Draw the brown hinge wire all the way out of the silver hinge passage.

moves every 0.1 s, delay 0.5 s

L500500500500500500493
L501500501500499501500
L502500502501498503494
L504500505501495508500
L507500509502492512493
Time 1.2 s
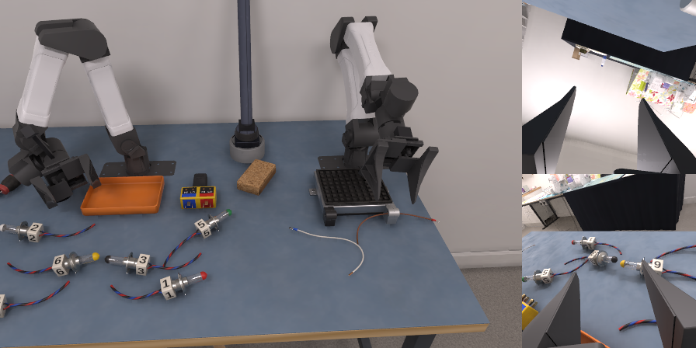C538 R406639412559526423420507440075 L570640404500537407600509503075

L509498511502490516500
L509500512502490518494
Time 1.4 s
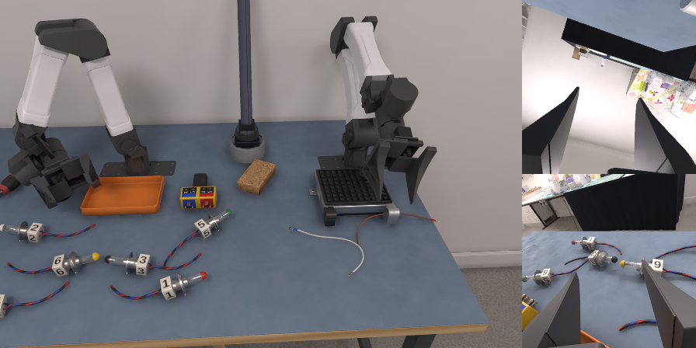C538 R406639412559526423420507440075 L570640404500537407599509504068

L509500512502489518500
L509499511502489518493
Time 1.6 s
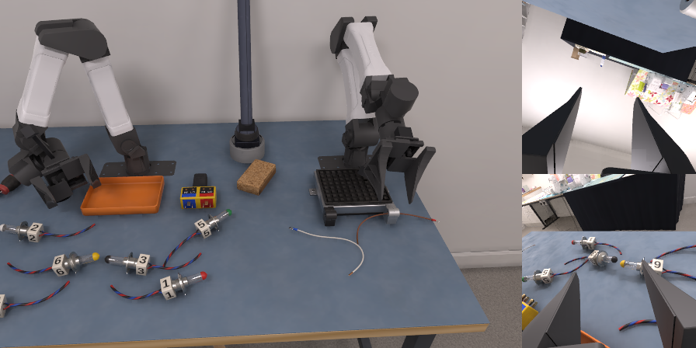C538 R406639412559526423420507440075 L571641405501538407599513506062

L508500512502489518500
L508500512502489518494
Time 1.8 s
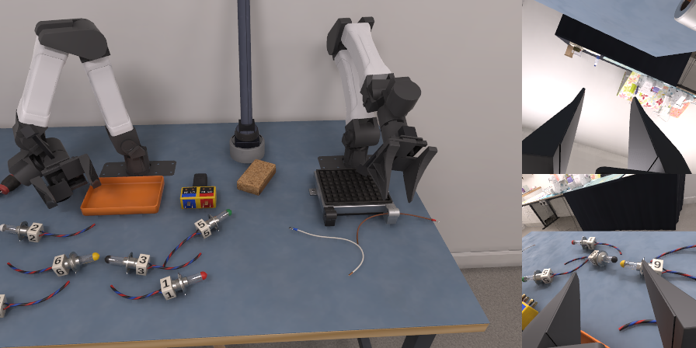C538 R406639412559526423420507441075 L573641407503539408597522513055

L508499511501490518500
L508499511502490518500
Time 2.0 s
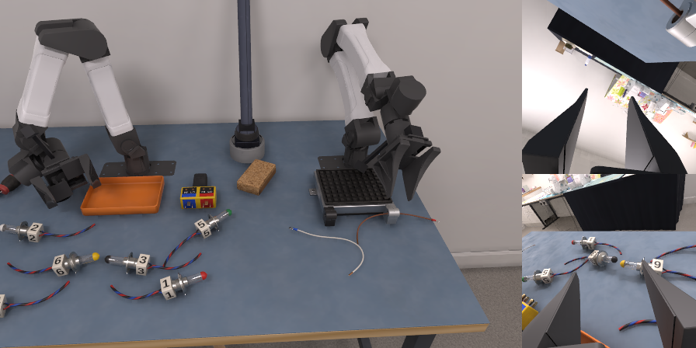C538 R406639412559526423420507440075 L575642409506541409592533521049

L508500512502489518500
L508501512502489518500
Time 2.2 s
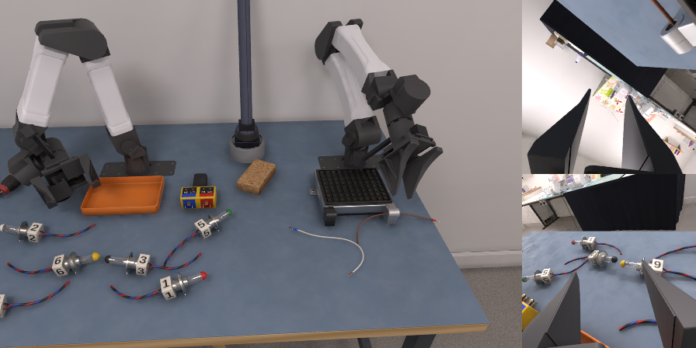C538 R406639412559526423420507440075 L576642411507543410588541526042

L508501511501489518500
L508502510501489518500
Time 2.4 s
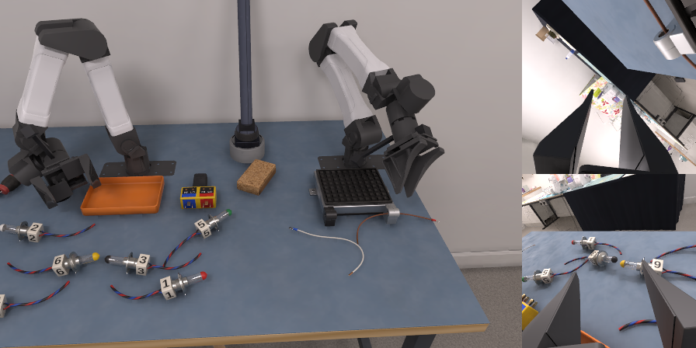C538 R406639412559526423420507440075 L578643414509546412578552535036

L508504510502490518500
L508505511502490518500
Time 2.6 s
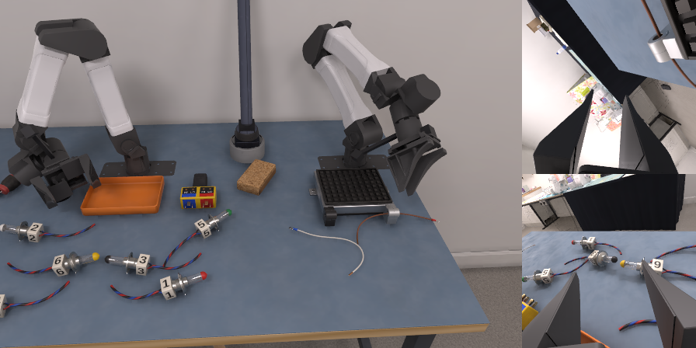C538 R406639412559526423420507440075 L580644416510549414569560542036

L507507510503489518500
L506507509503489518500
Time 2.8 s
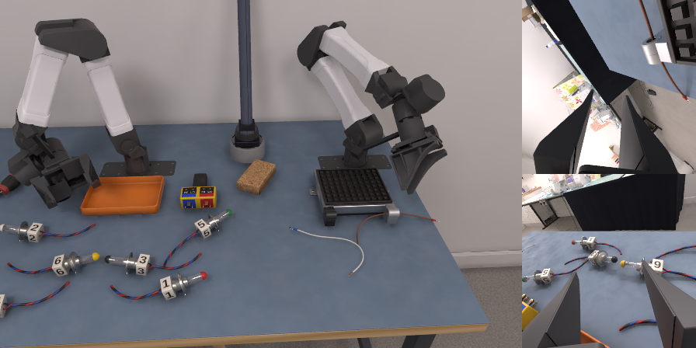C538 R406639412559526423420507440075 L581645418510551415561565546036

L506509508502489518500
L505510506502489519500
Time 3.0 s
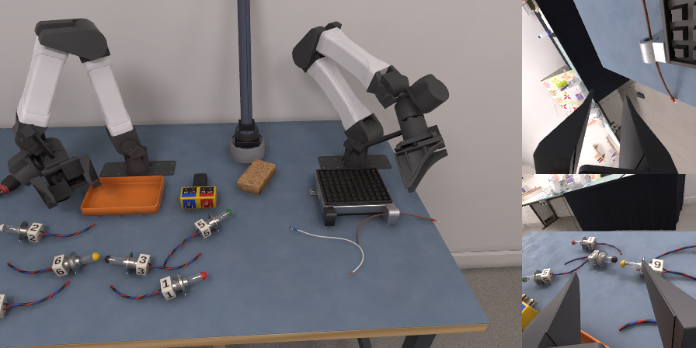C538 R406639412559526423420507440075 L583645420511553416549571551036

L503513504502490518500
L501514503503492516500
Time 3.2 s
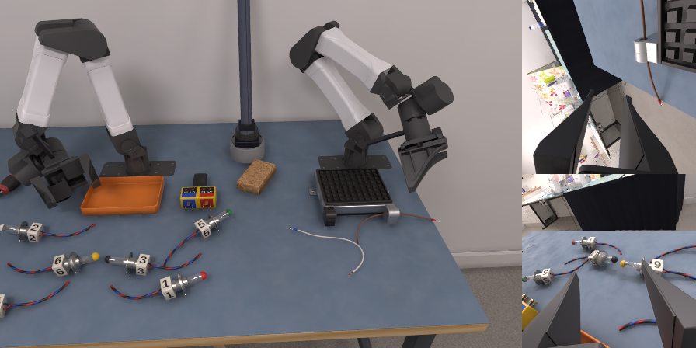C538 R406639412559526423420507440075 L585647422511557418534575556036

L500513502502493513500
L499509501501495509500
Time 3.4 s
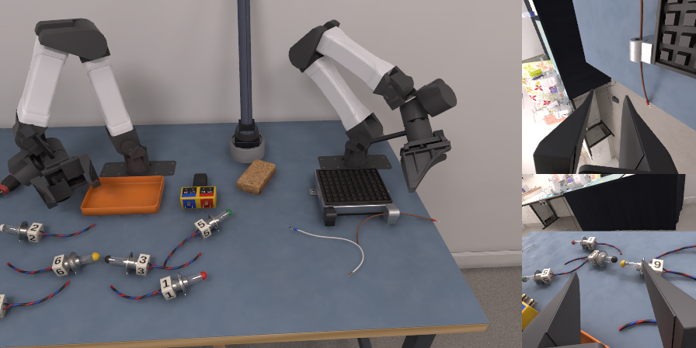C538 R406639412559526423420507440075 L586649424510559420522577560036

L498505500
L498503500500499503500
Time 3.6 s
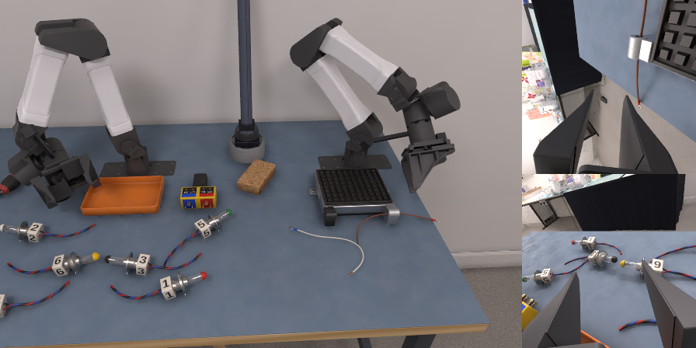C538 R406639412559526423420507440075 L588650424509561421509578561036

L499502500
hold
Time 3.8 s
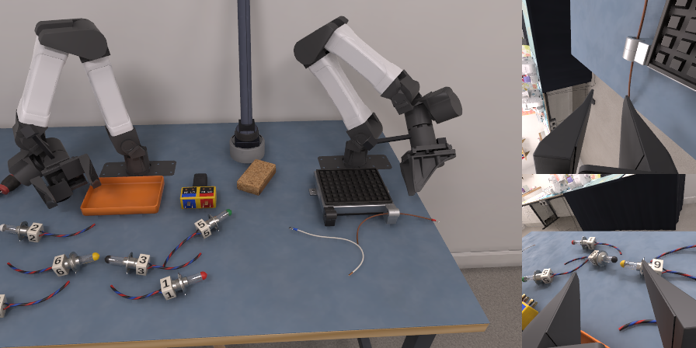C538 R406639412559526423420507440075 L588653425508563423500577563036

hold
L499505499
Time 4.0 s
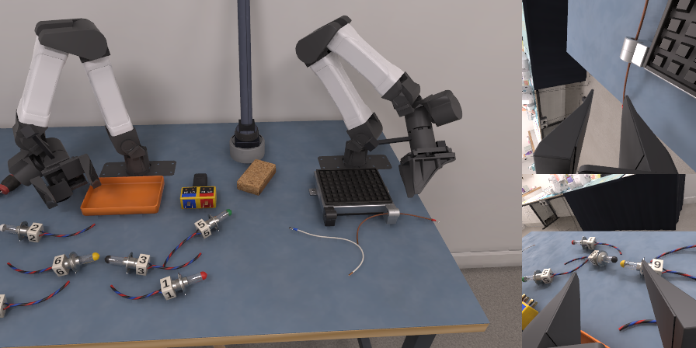C538 R406639412559526423420507440075 L588653425508564423496577564036

L499510497
L499518494
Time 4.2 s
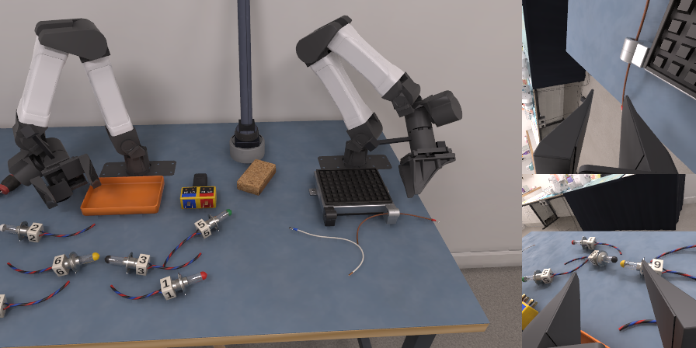C538 R406639412559526423420507440075 L588654425507564423495577564036

L499524490
L499525485
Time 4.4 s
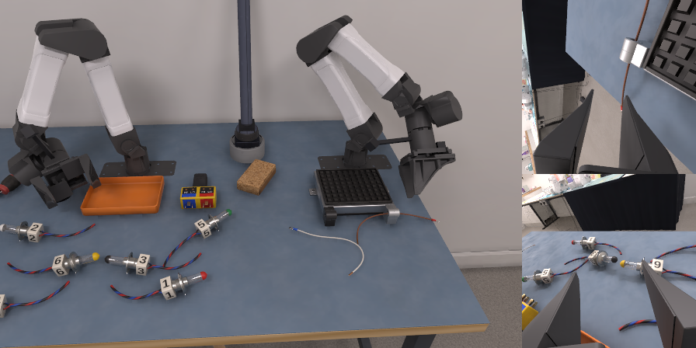C538 R406639412559526423420507440075 L588654425507564424495577564036

L500520482
L500513483
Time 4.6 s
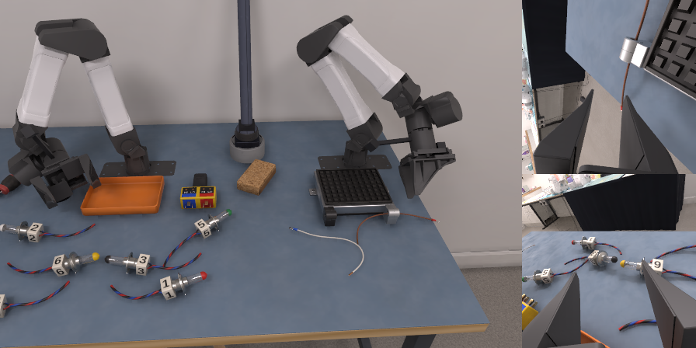C538 R406639412559526423420507440075 L588655424507564423495577564036

L500508487
L499506493
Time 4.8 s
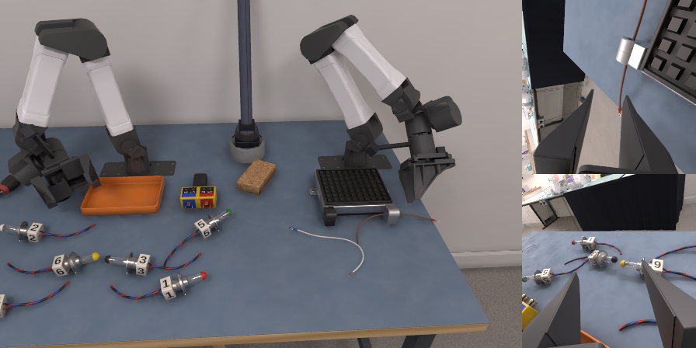C538 R406639412559526423420507440075 L588659422507564423495577563036

hold
L500503500
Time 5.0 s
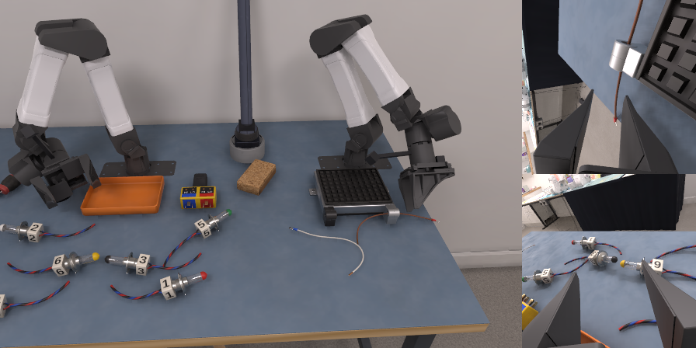C538 R406639412559526423420507440075 L588662419506563423495577563036

L500503500501500500464
hold
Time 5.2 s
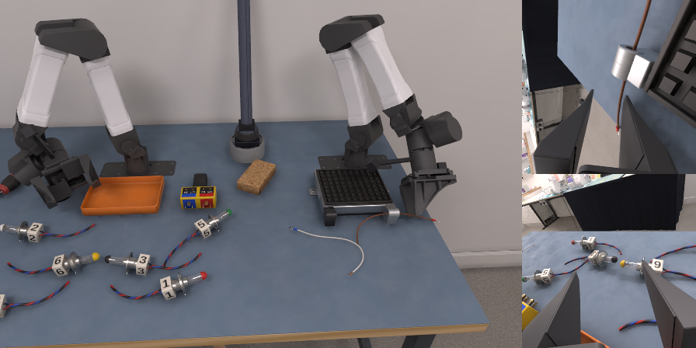C538 R406639412559526423420507440075 L588663417507563423495578563036

L501501500500499500500
hold
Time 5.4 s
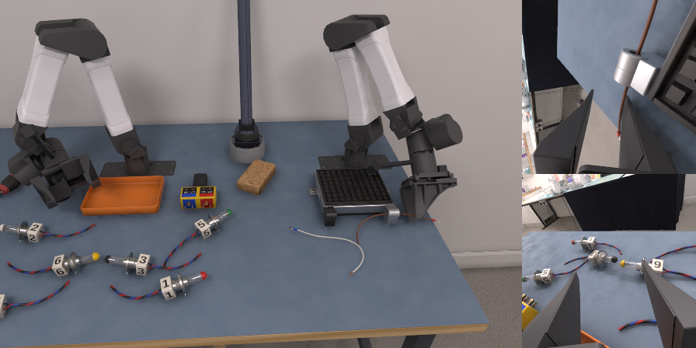C538 R406639412559526423420507440075 L588664415506563423495577563036

hold
hold
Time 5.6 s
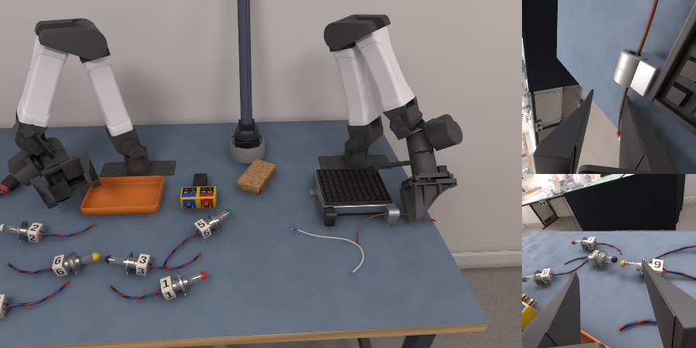C538 R406639412559526423420507440075 L588664415506564423495577563022

hold
L504501500
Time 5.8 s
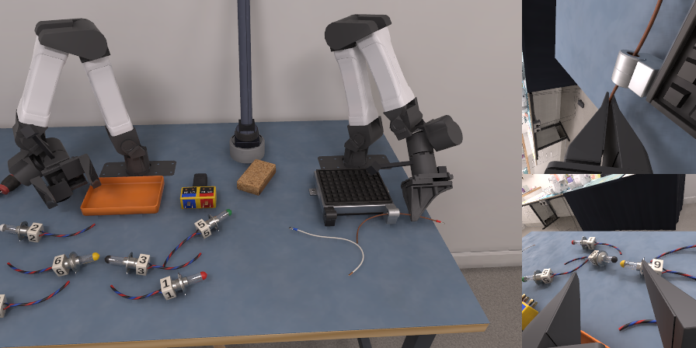C538 R406639412559526423420507440075 L588664415506564423495577564001

L509501501
L518500501499499499500
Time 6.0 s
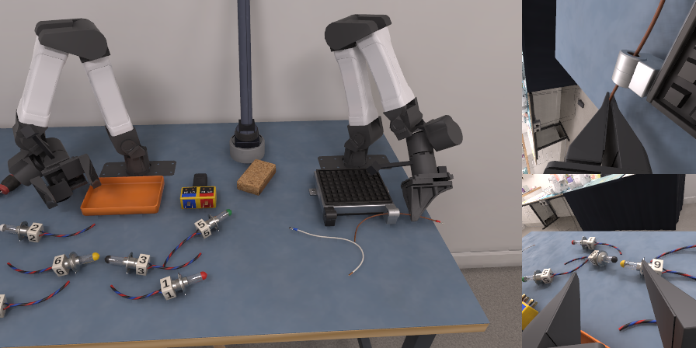C538 R406639412559526423420507440075 L588664415506564423494577564001

L528497500498499499500
L537493499497499499500
L541490499496499498500
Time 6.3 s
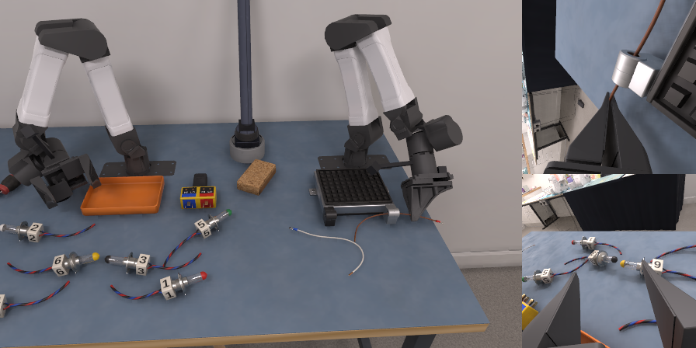C538 R406639412559526423420507440075 L588664415506564423494577564001

L541490499496498499500
L539491498497498500500
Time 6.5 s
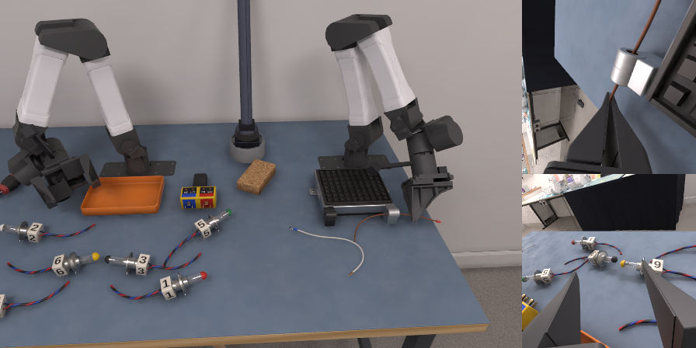C538 R406639412559526423420507441075 L589665416506565424494576564001

L538490498498499500500
L539487497498499500500
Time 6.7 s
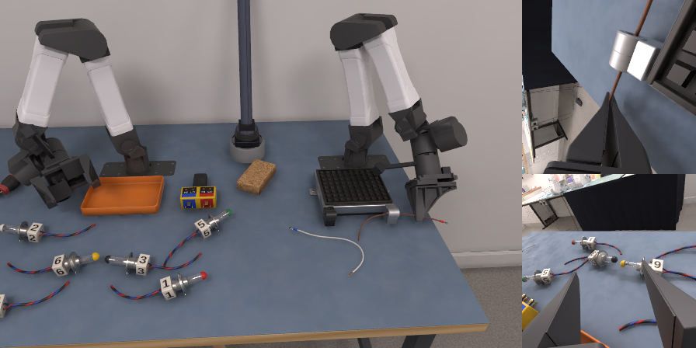C538 R406639412559526423420507440075 L594665417507564424493577564001

L540485495497498500500
L539484494497498500500
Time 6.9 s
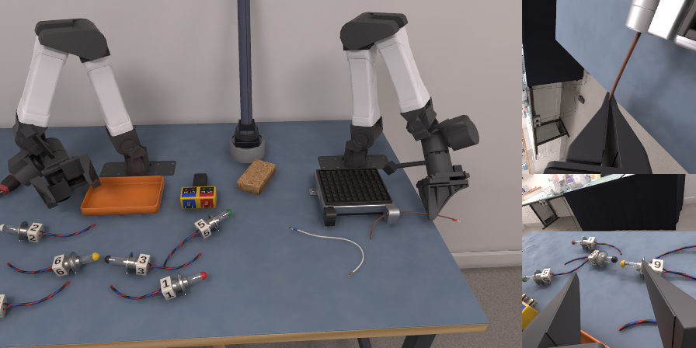C538 R406639412559526423420507440075 L600664417509563422493578562001

L536482492497499500500
L532481491498499500500
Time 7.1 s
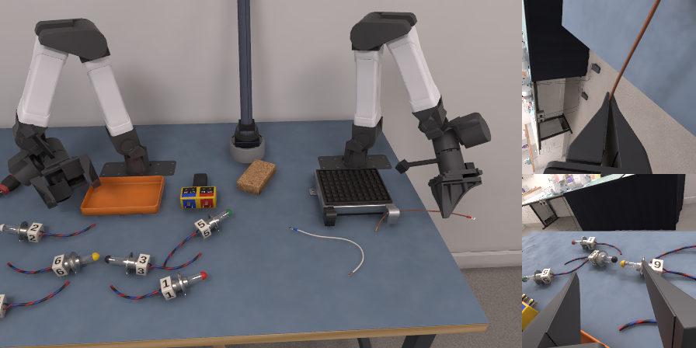C538 R406639412559526423420507440075 L609662416510561421492579560001

L524483492498499500500
L515488494
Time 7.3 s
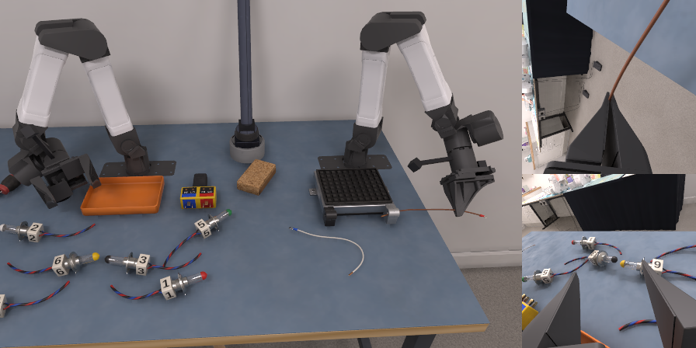C538 R406639412559526423420507440075 L617660416511560421492580559001

L508494496
hold
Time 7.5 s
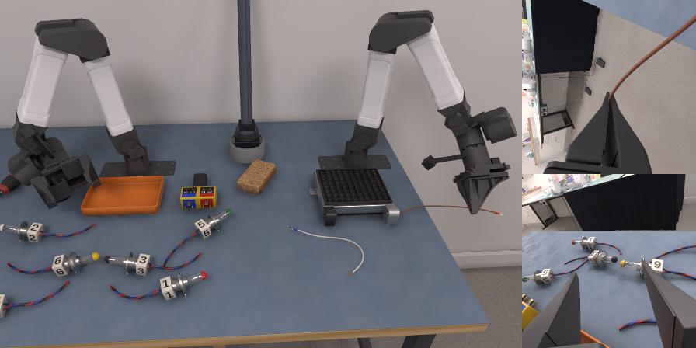C538 R406639412559526423420507440075 L624657414513559420491581558001

hold
hold
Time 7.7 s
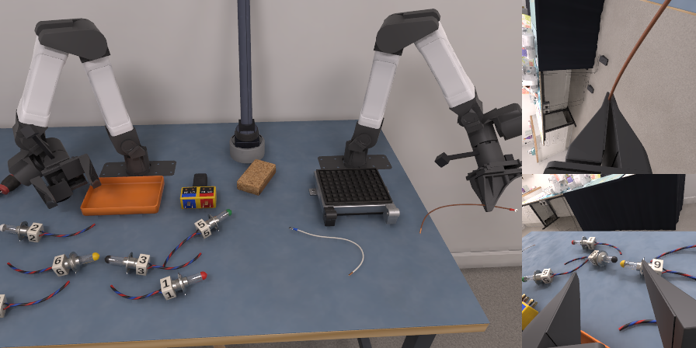C538 R406639412559526423420507440075 L629653413514558420492582557001

L498495493
L493491485500501500500
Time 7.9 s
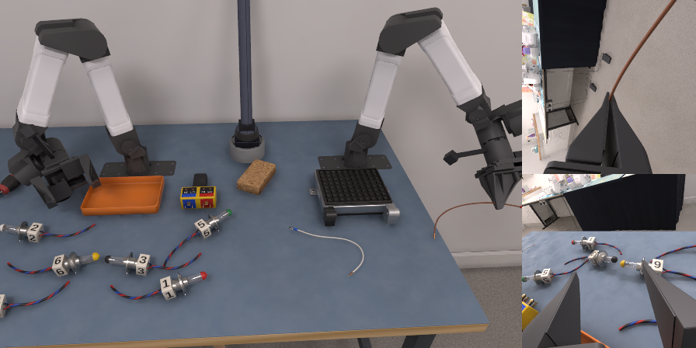C538 R406639412559526423420507440075 L632651412515557419492582557001

L483485474500502498500
L471478465501503495500
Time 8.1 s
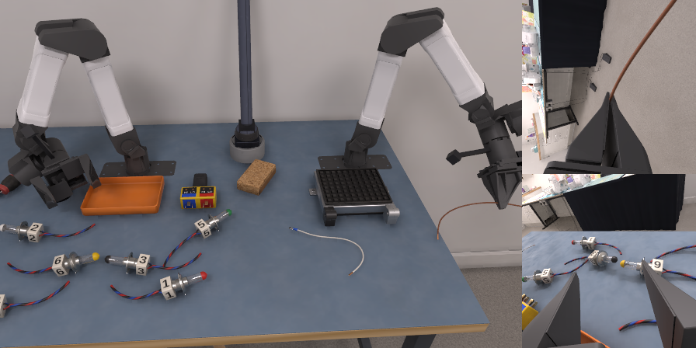C538 R406639412559526423420507440075 L632651411515557419492582557001

L460475461500503493500
L452478463501503493500
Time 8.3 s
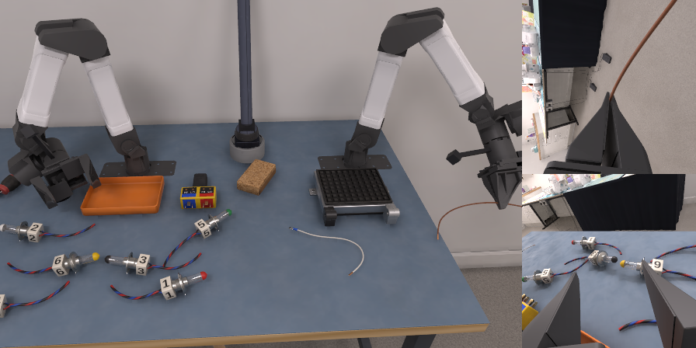C538 R406639412559526423420507441075 L632651411514557419492582557001

L448484466501503495500
L447487468502503495500
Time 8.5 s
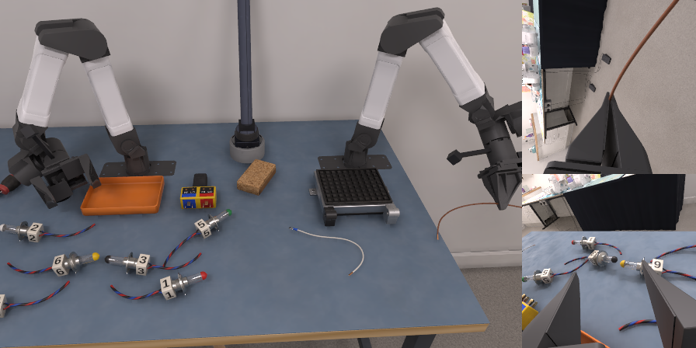C538 R406639412559526423420507441075 L631651409513558419491582557001

L447490472501502495500
L445492474501502495500
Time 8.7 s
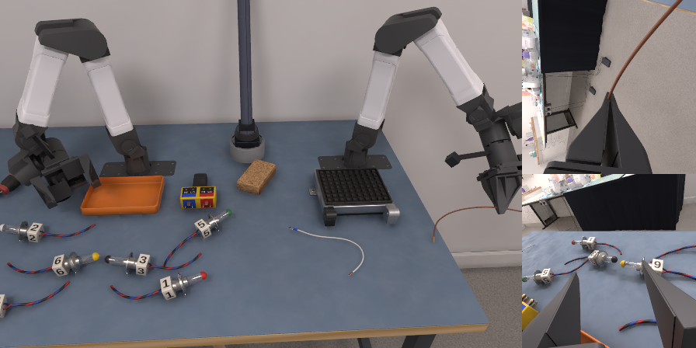C538 R406639412559526423420507440075 L624647401513558420495581558001

L444496474503502496500
L445500474505502495500
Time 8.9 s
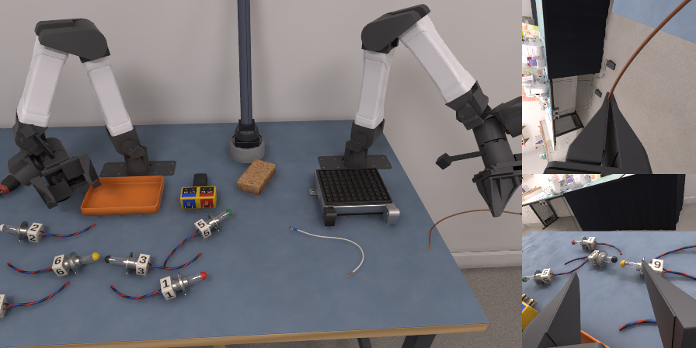C538 R406639412559526423420507441075 L615643394513558420500581559001

L447501474510501493500
L450502473514500491500
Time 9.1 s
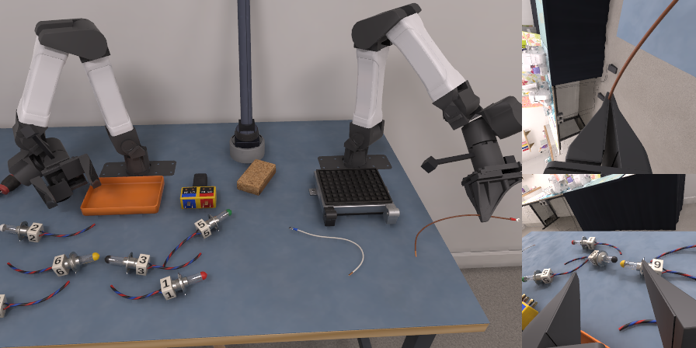C538 R406639412559526423420507441075 L605641388513559420504580560001

L454507475517500491500
L459514480519499491500
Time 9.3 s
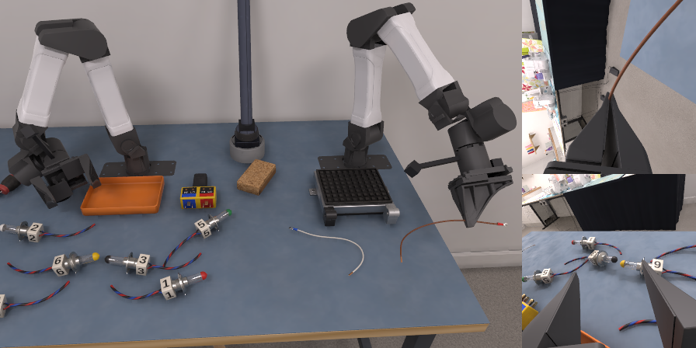C538 R406639412559526423420507440075 L595640383513559421507579560001

L462523482520499491500
L468530483520499491500
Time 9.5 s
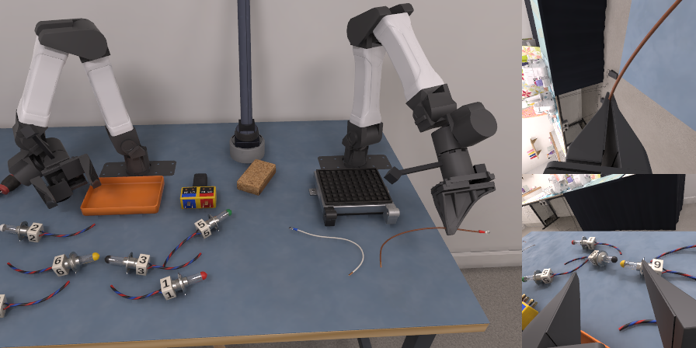C538 R406639412559526423420507440075 L584641379514563423511576564001

L477538486519499492500
L486544489517499492500
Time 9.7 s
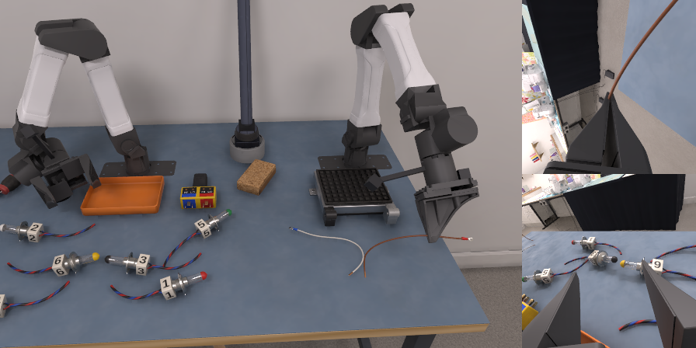C538 R406639412559526423420507440075 L577641375517567428514571569001

L496544493513499494500
L503539496508499496500
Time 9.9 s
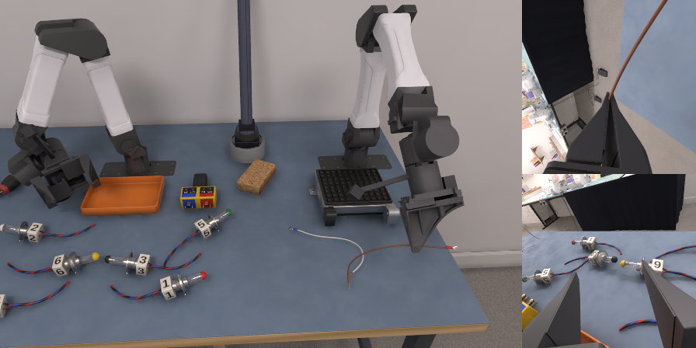C538 R406639412559526423420507441075 L567644371522576439519559579001

L504527497504499497500
L504517496
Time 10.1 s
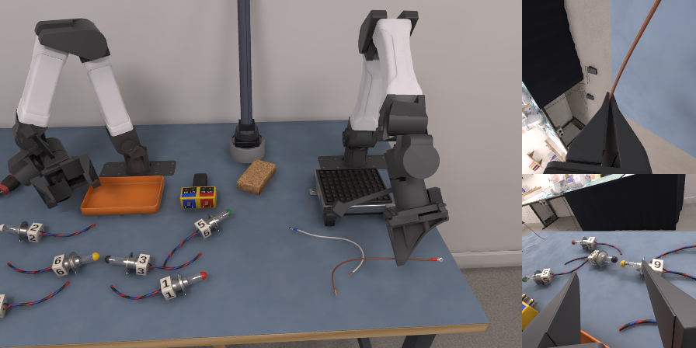C538 R406639412559526423420507440075 L562650368527582449521547586001

L504510498
hold
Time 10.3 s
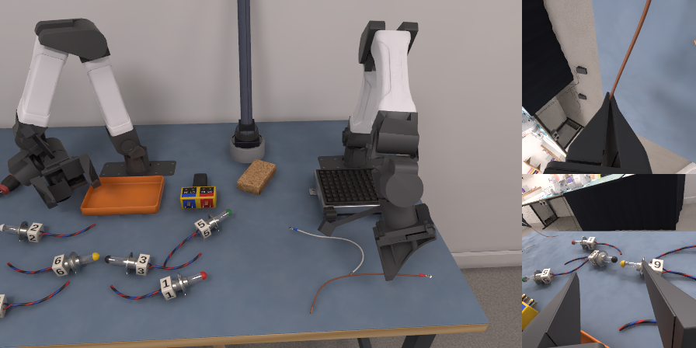C538 R406639412559526423420507441075 L559658366531585457523537590001

hold
hold
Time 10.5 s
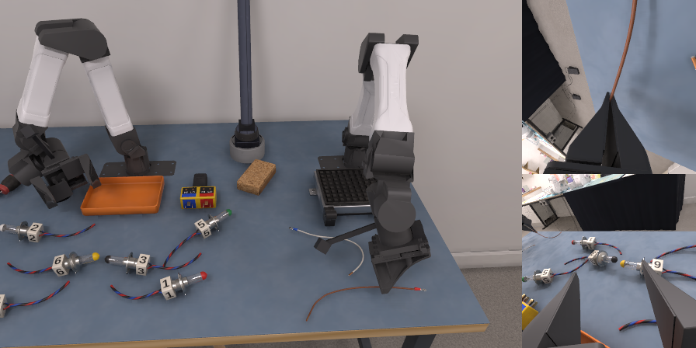C538 R406639412559526423420507441075 L560665366532587462523532592001

L504508502502499499529
hold
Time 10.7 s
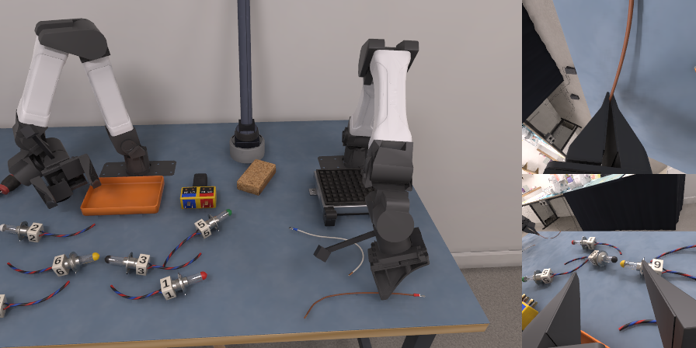C538 R406639412559526423420507440075 L560666365533586462523532592001

hold
hold
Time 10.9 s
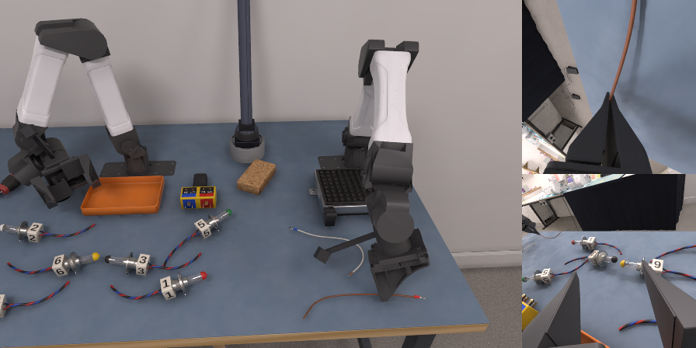C538 R406639412559526423420507440075 L560666364533586461523533592001

L503505502
L502501503
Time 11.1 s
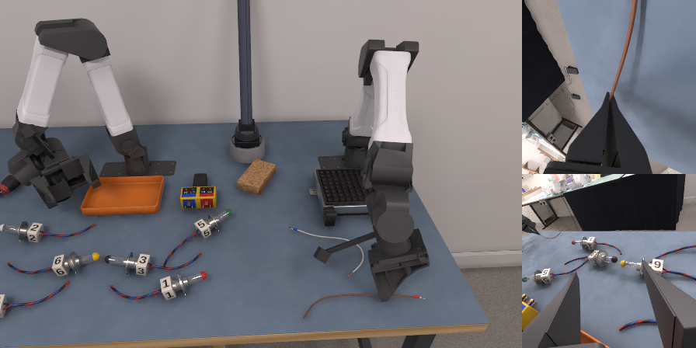C538 R406639412559526423420507441075 L560666364533586461523533592001

L500496506501500499540
L497485509500499498540
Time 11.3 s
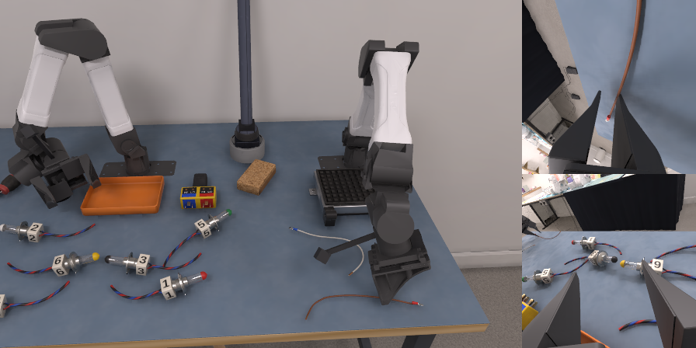C538 R406639412559526423420507441075 L560667364533586461523532592030

L494472514499499496534
L491460515495500493500
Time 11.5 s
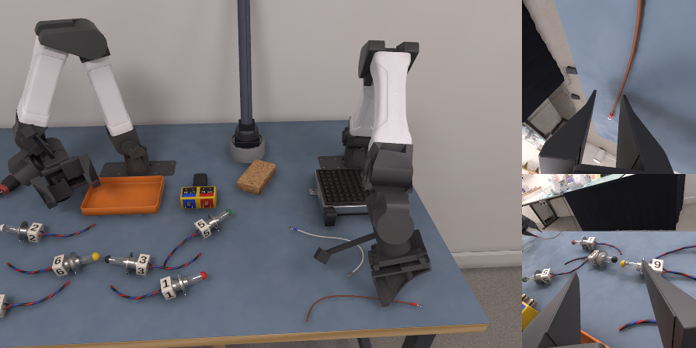C538 R406639412559526423420507440075 L560666364533586461523532592030

L489450513490500491500
L491445511488500490500
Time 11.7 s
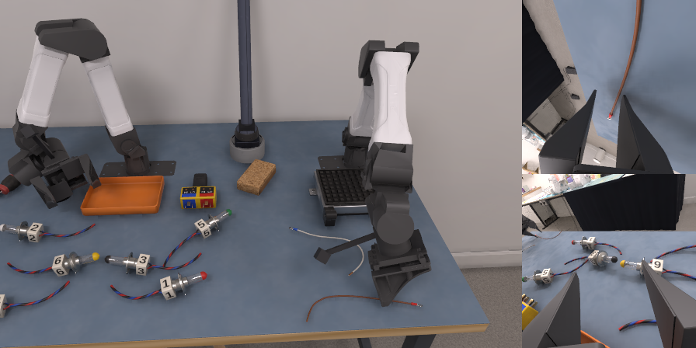C538 R406639412559526423420507440075 L560666364533586461523533592041

L495449511489499490500
L498460510492499492500
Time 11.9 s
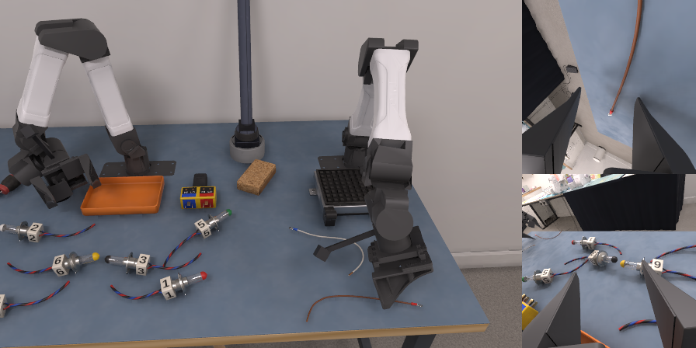C538 R406639412559526423420507440075 L559663367534586461523532592075

L499472507495499494500
L500482503
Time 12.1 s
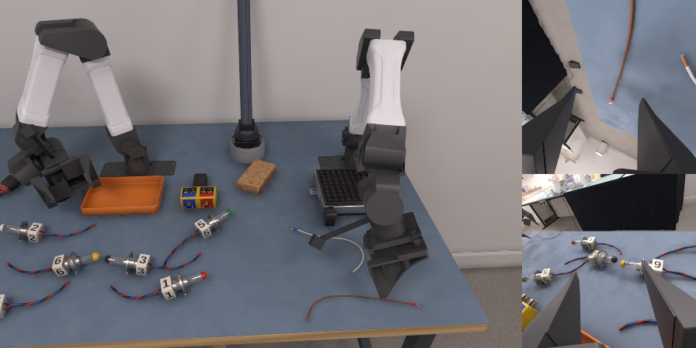C538 R406639412559526423420507440075 L557657368537583458525534590075

hold
hold
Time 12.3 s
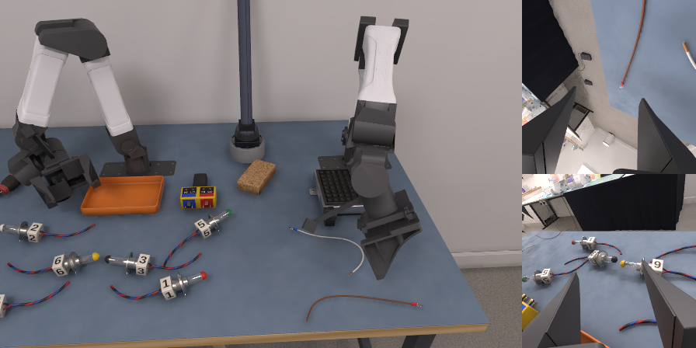C538 R406639412559526423420507440075 L555645370543575450528541587075

hold
hold
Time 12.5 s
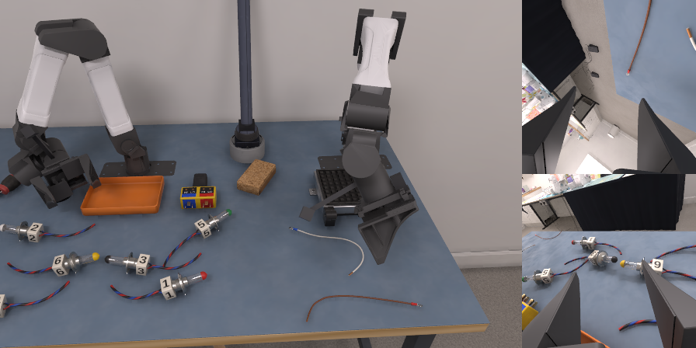C538 R406639412559526423420507441075 L555641371546573449529542586075

hold
hold
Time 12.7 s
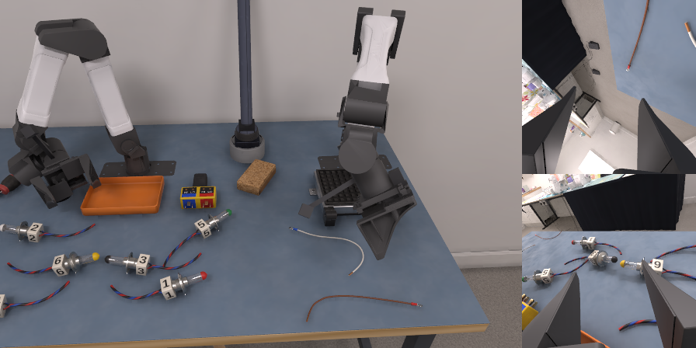C538 R406639412559526423420507441075 L555640372547572449530541586075

hold
hold
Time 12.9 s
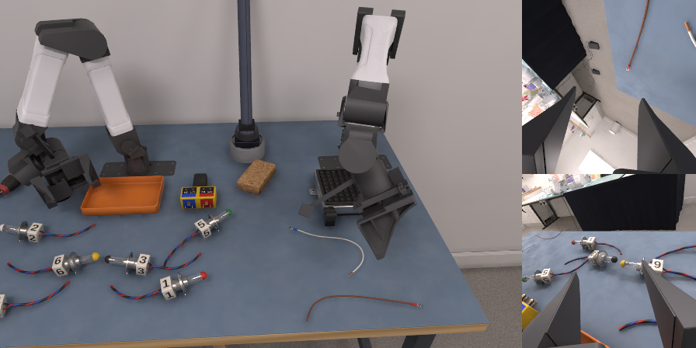C538 R406639412559526423420507440075 L555640372547572449530541586075

hold
hold
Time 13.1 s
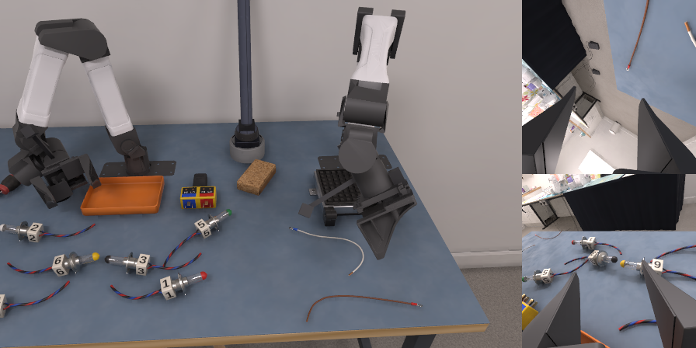C538 R406639412559526423420507441075 L555640372547572449530541586075

hold
hold
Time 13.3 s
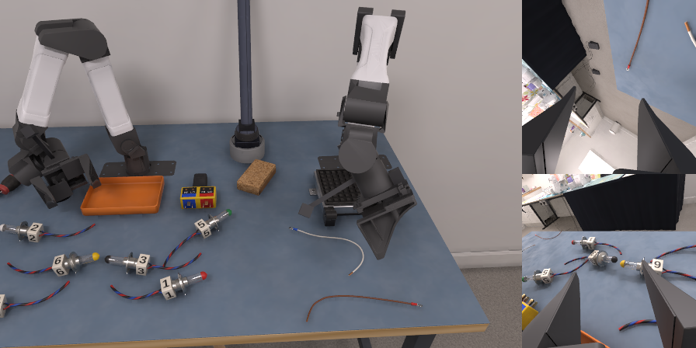C538 R406639412559526423420507441075 L555640372547572449530541586075

hold
hold
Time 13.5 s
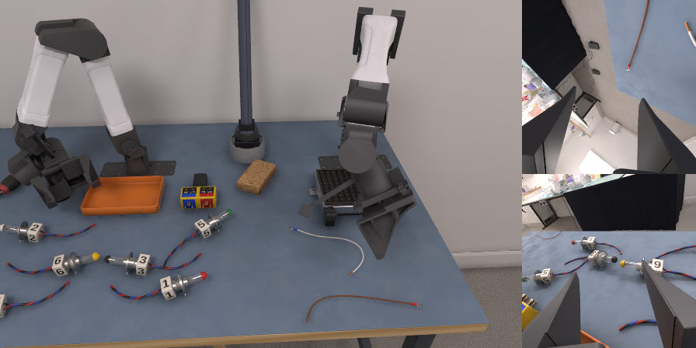C538 R406639412559526423420507441075 L555640372547572449530541586075

done
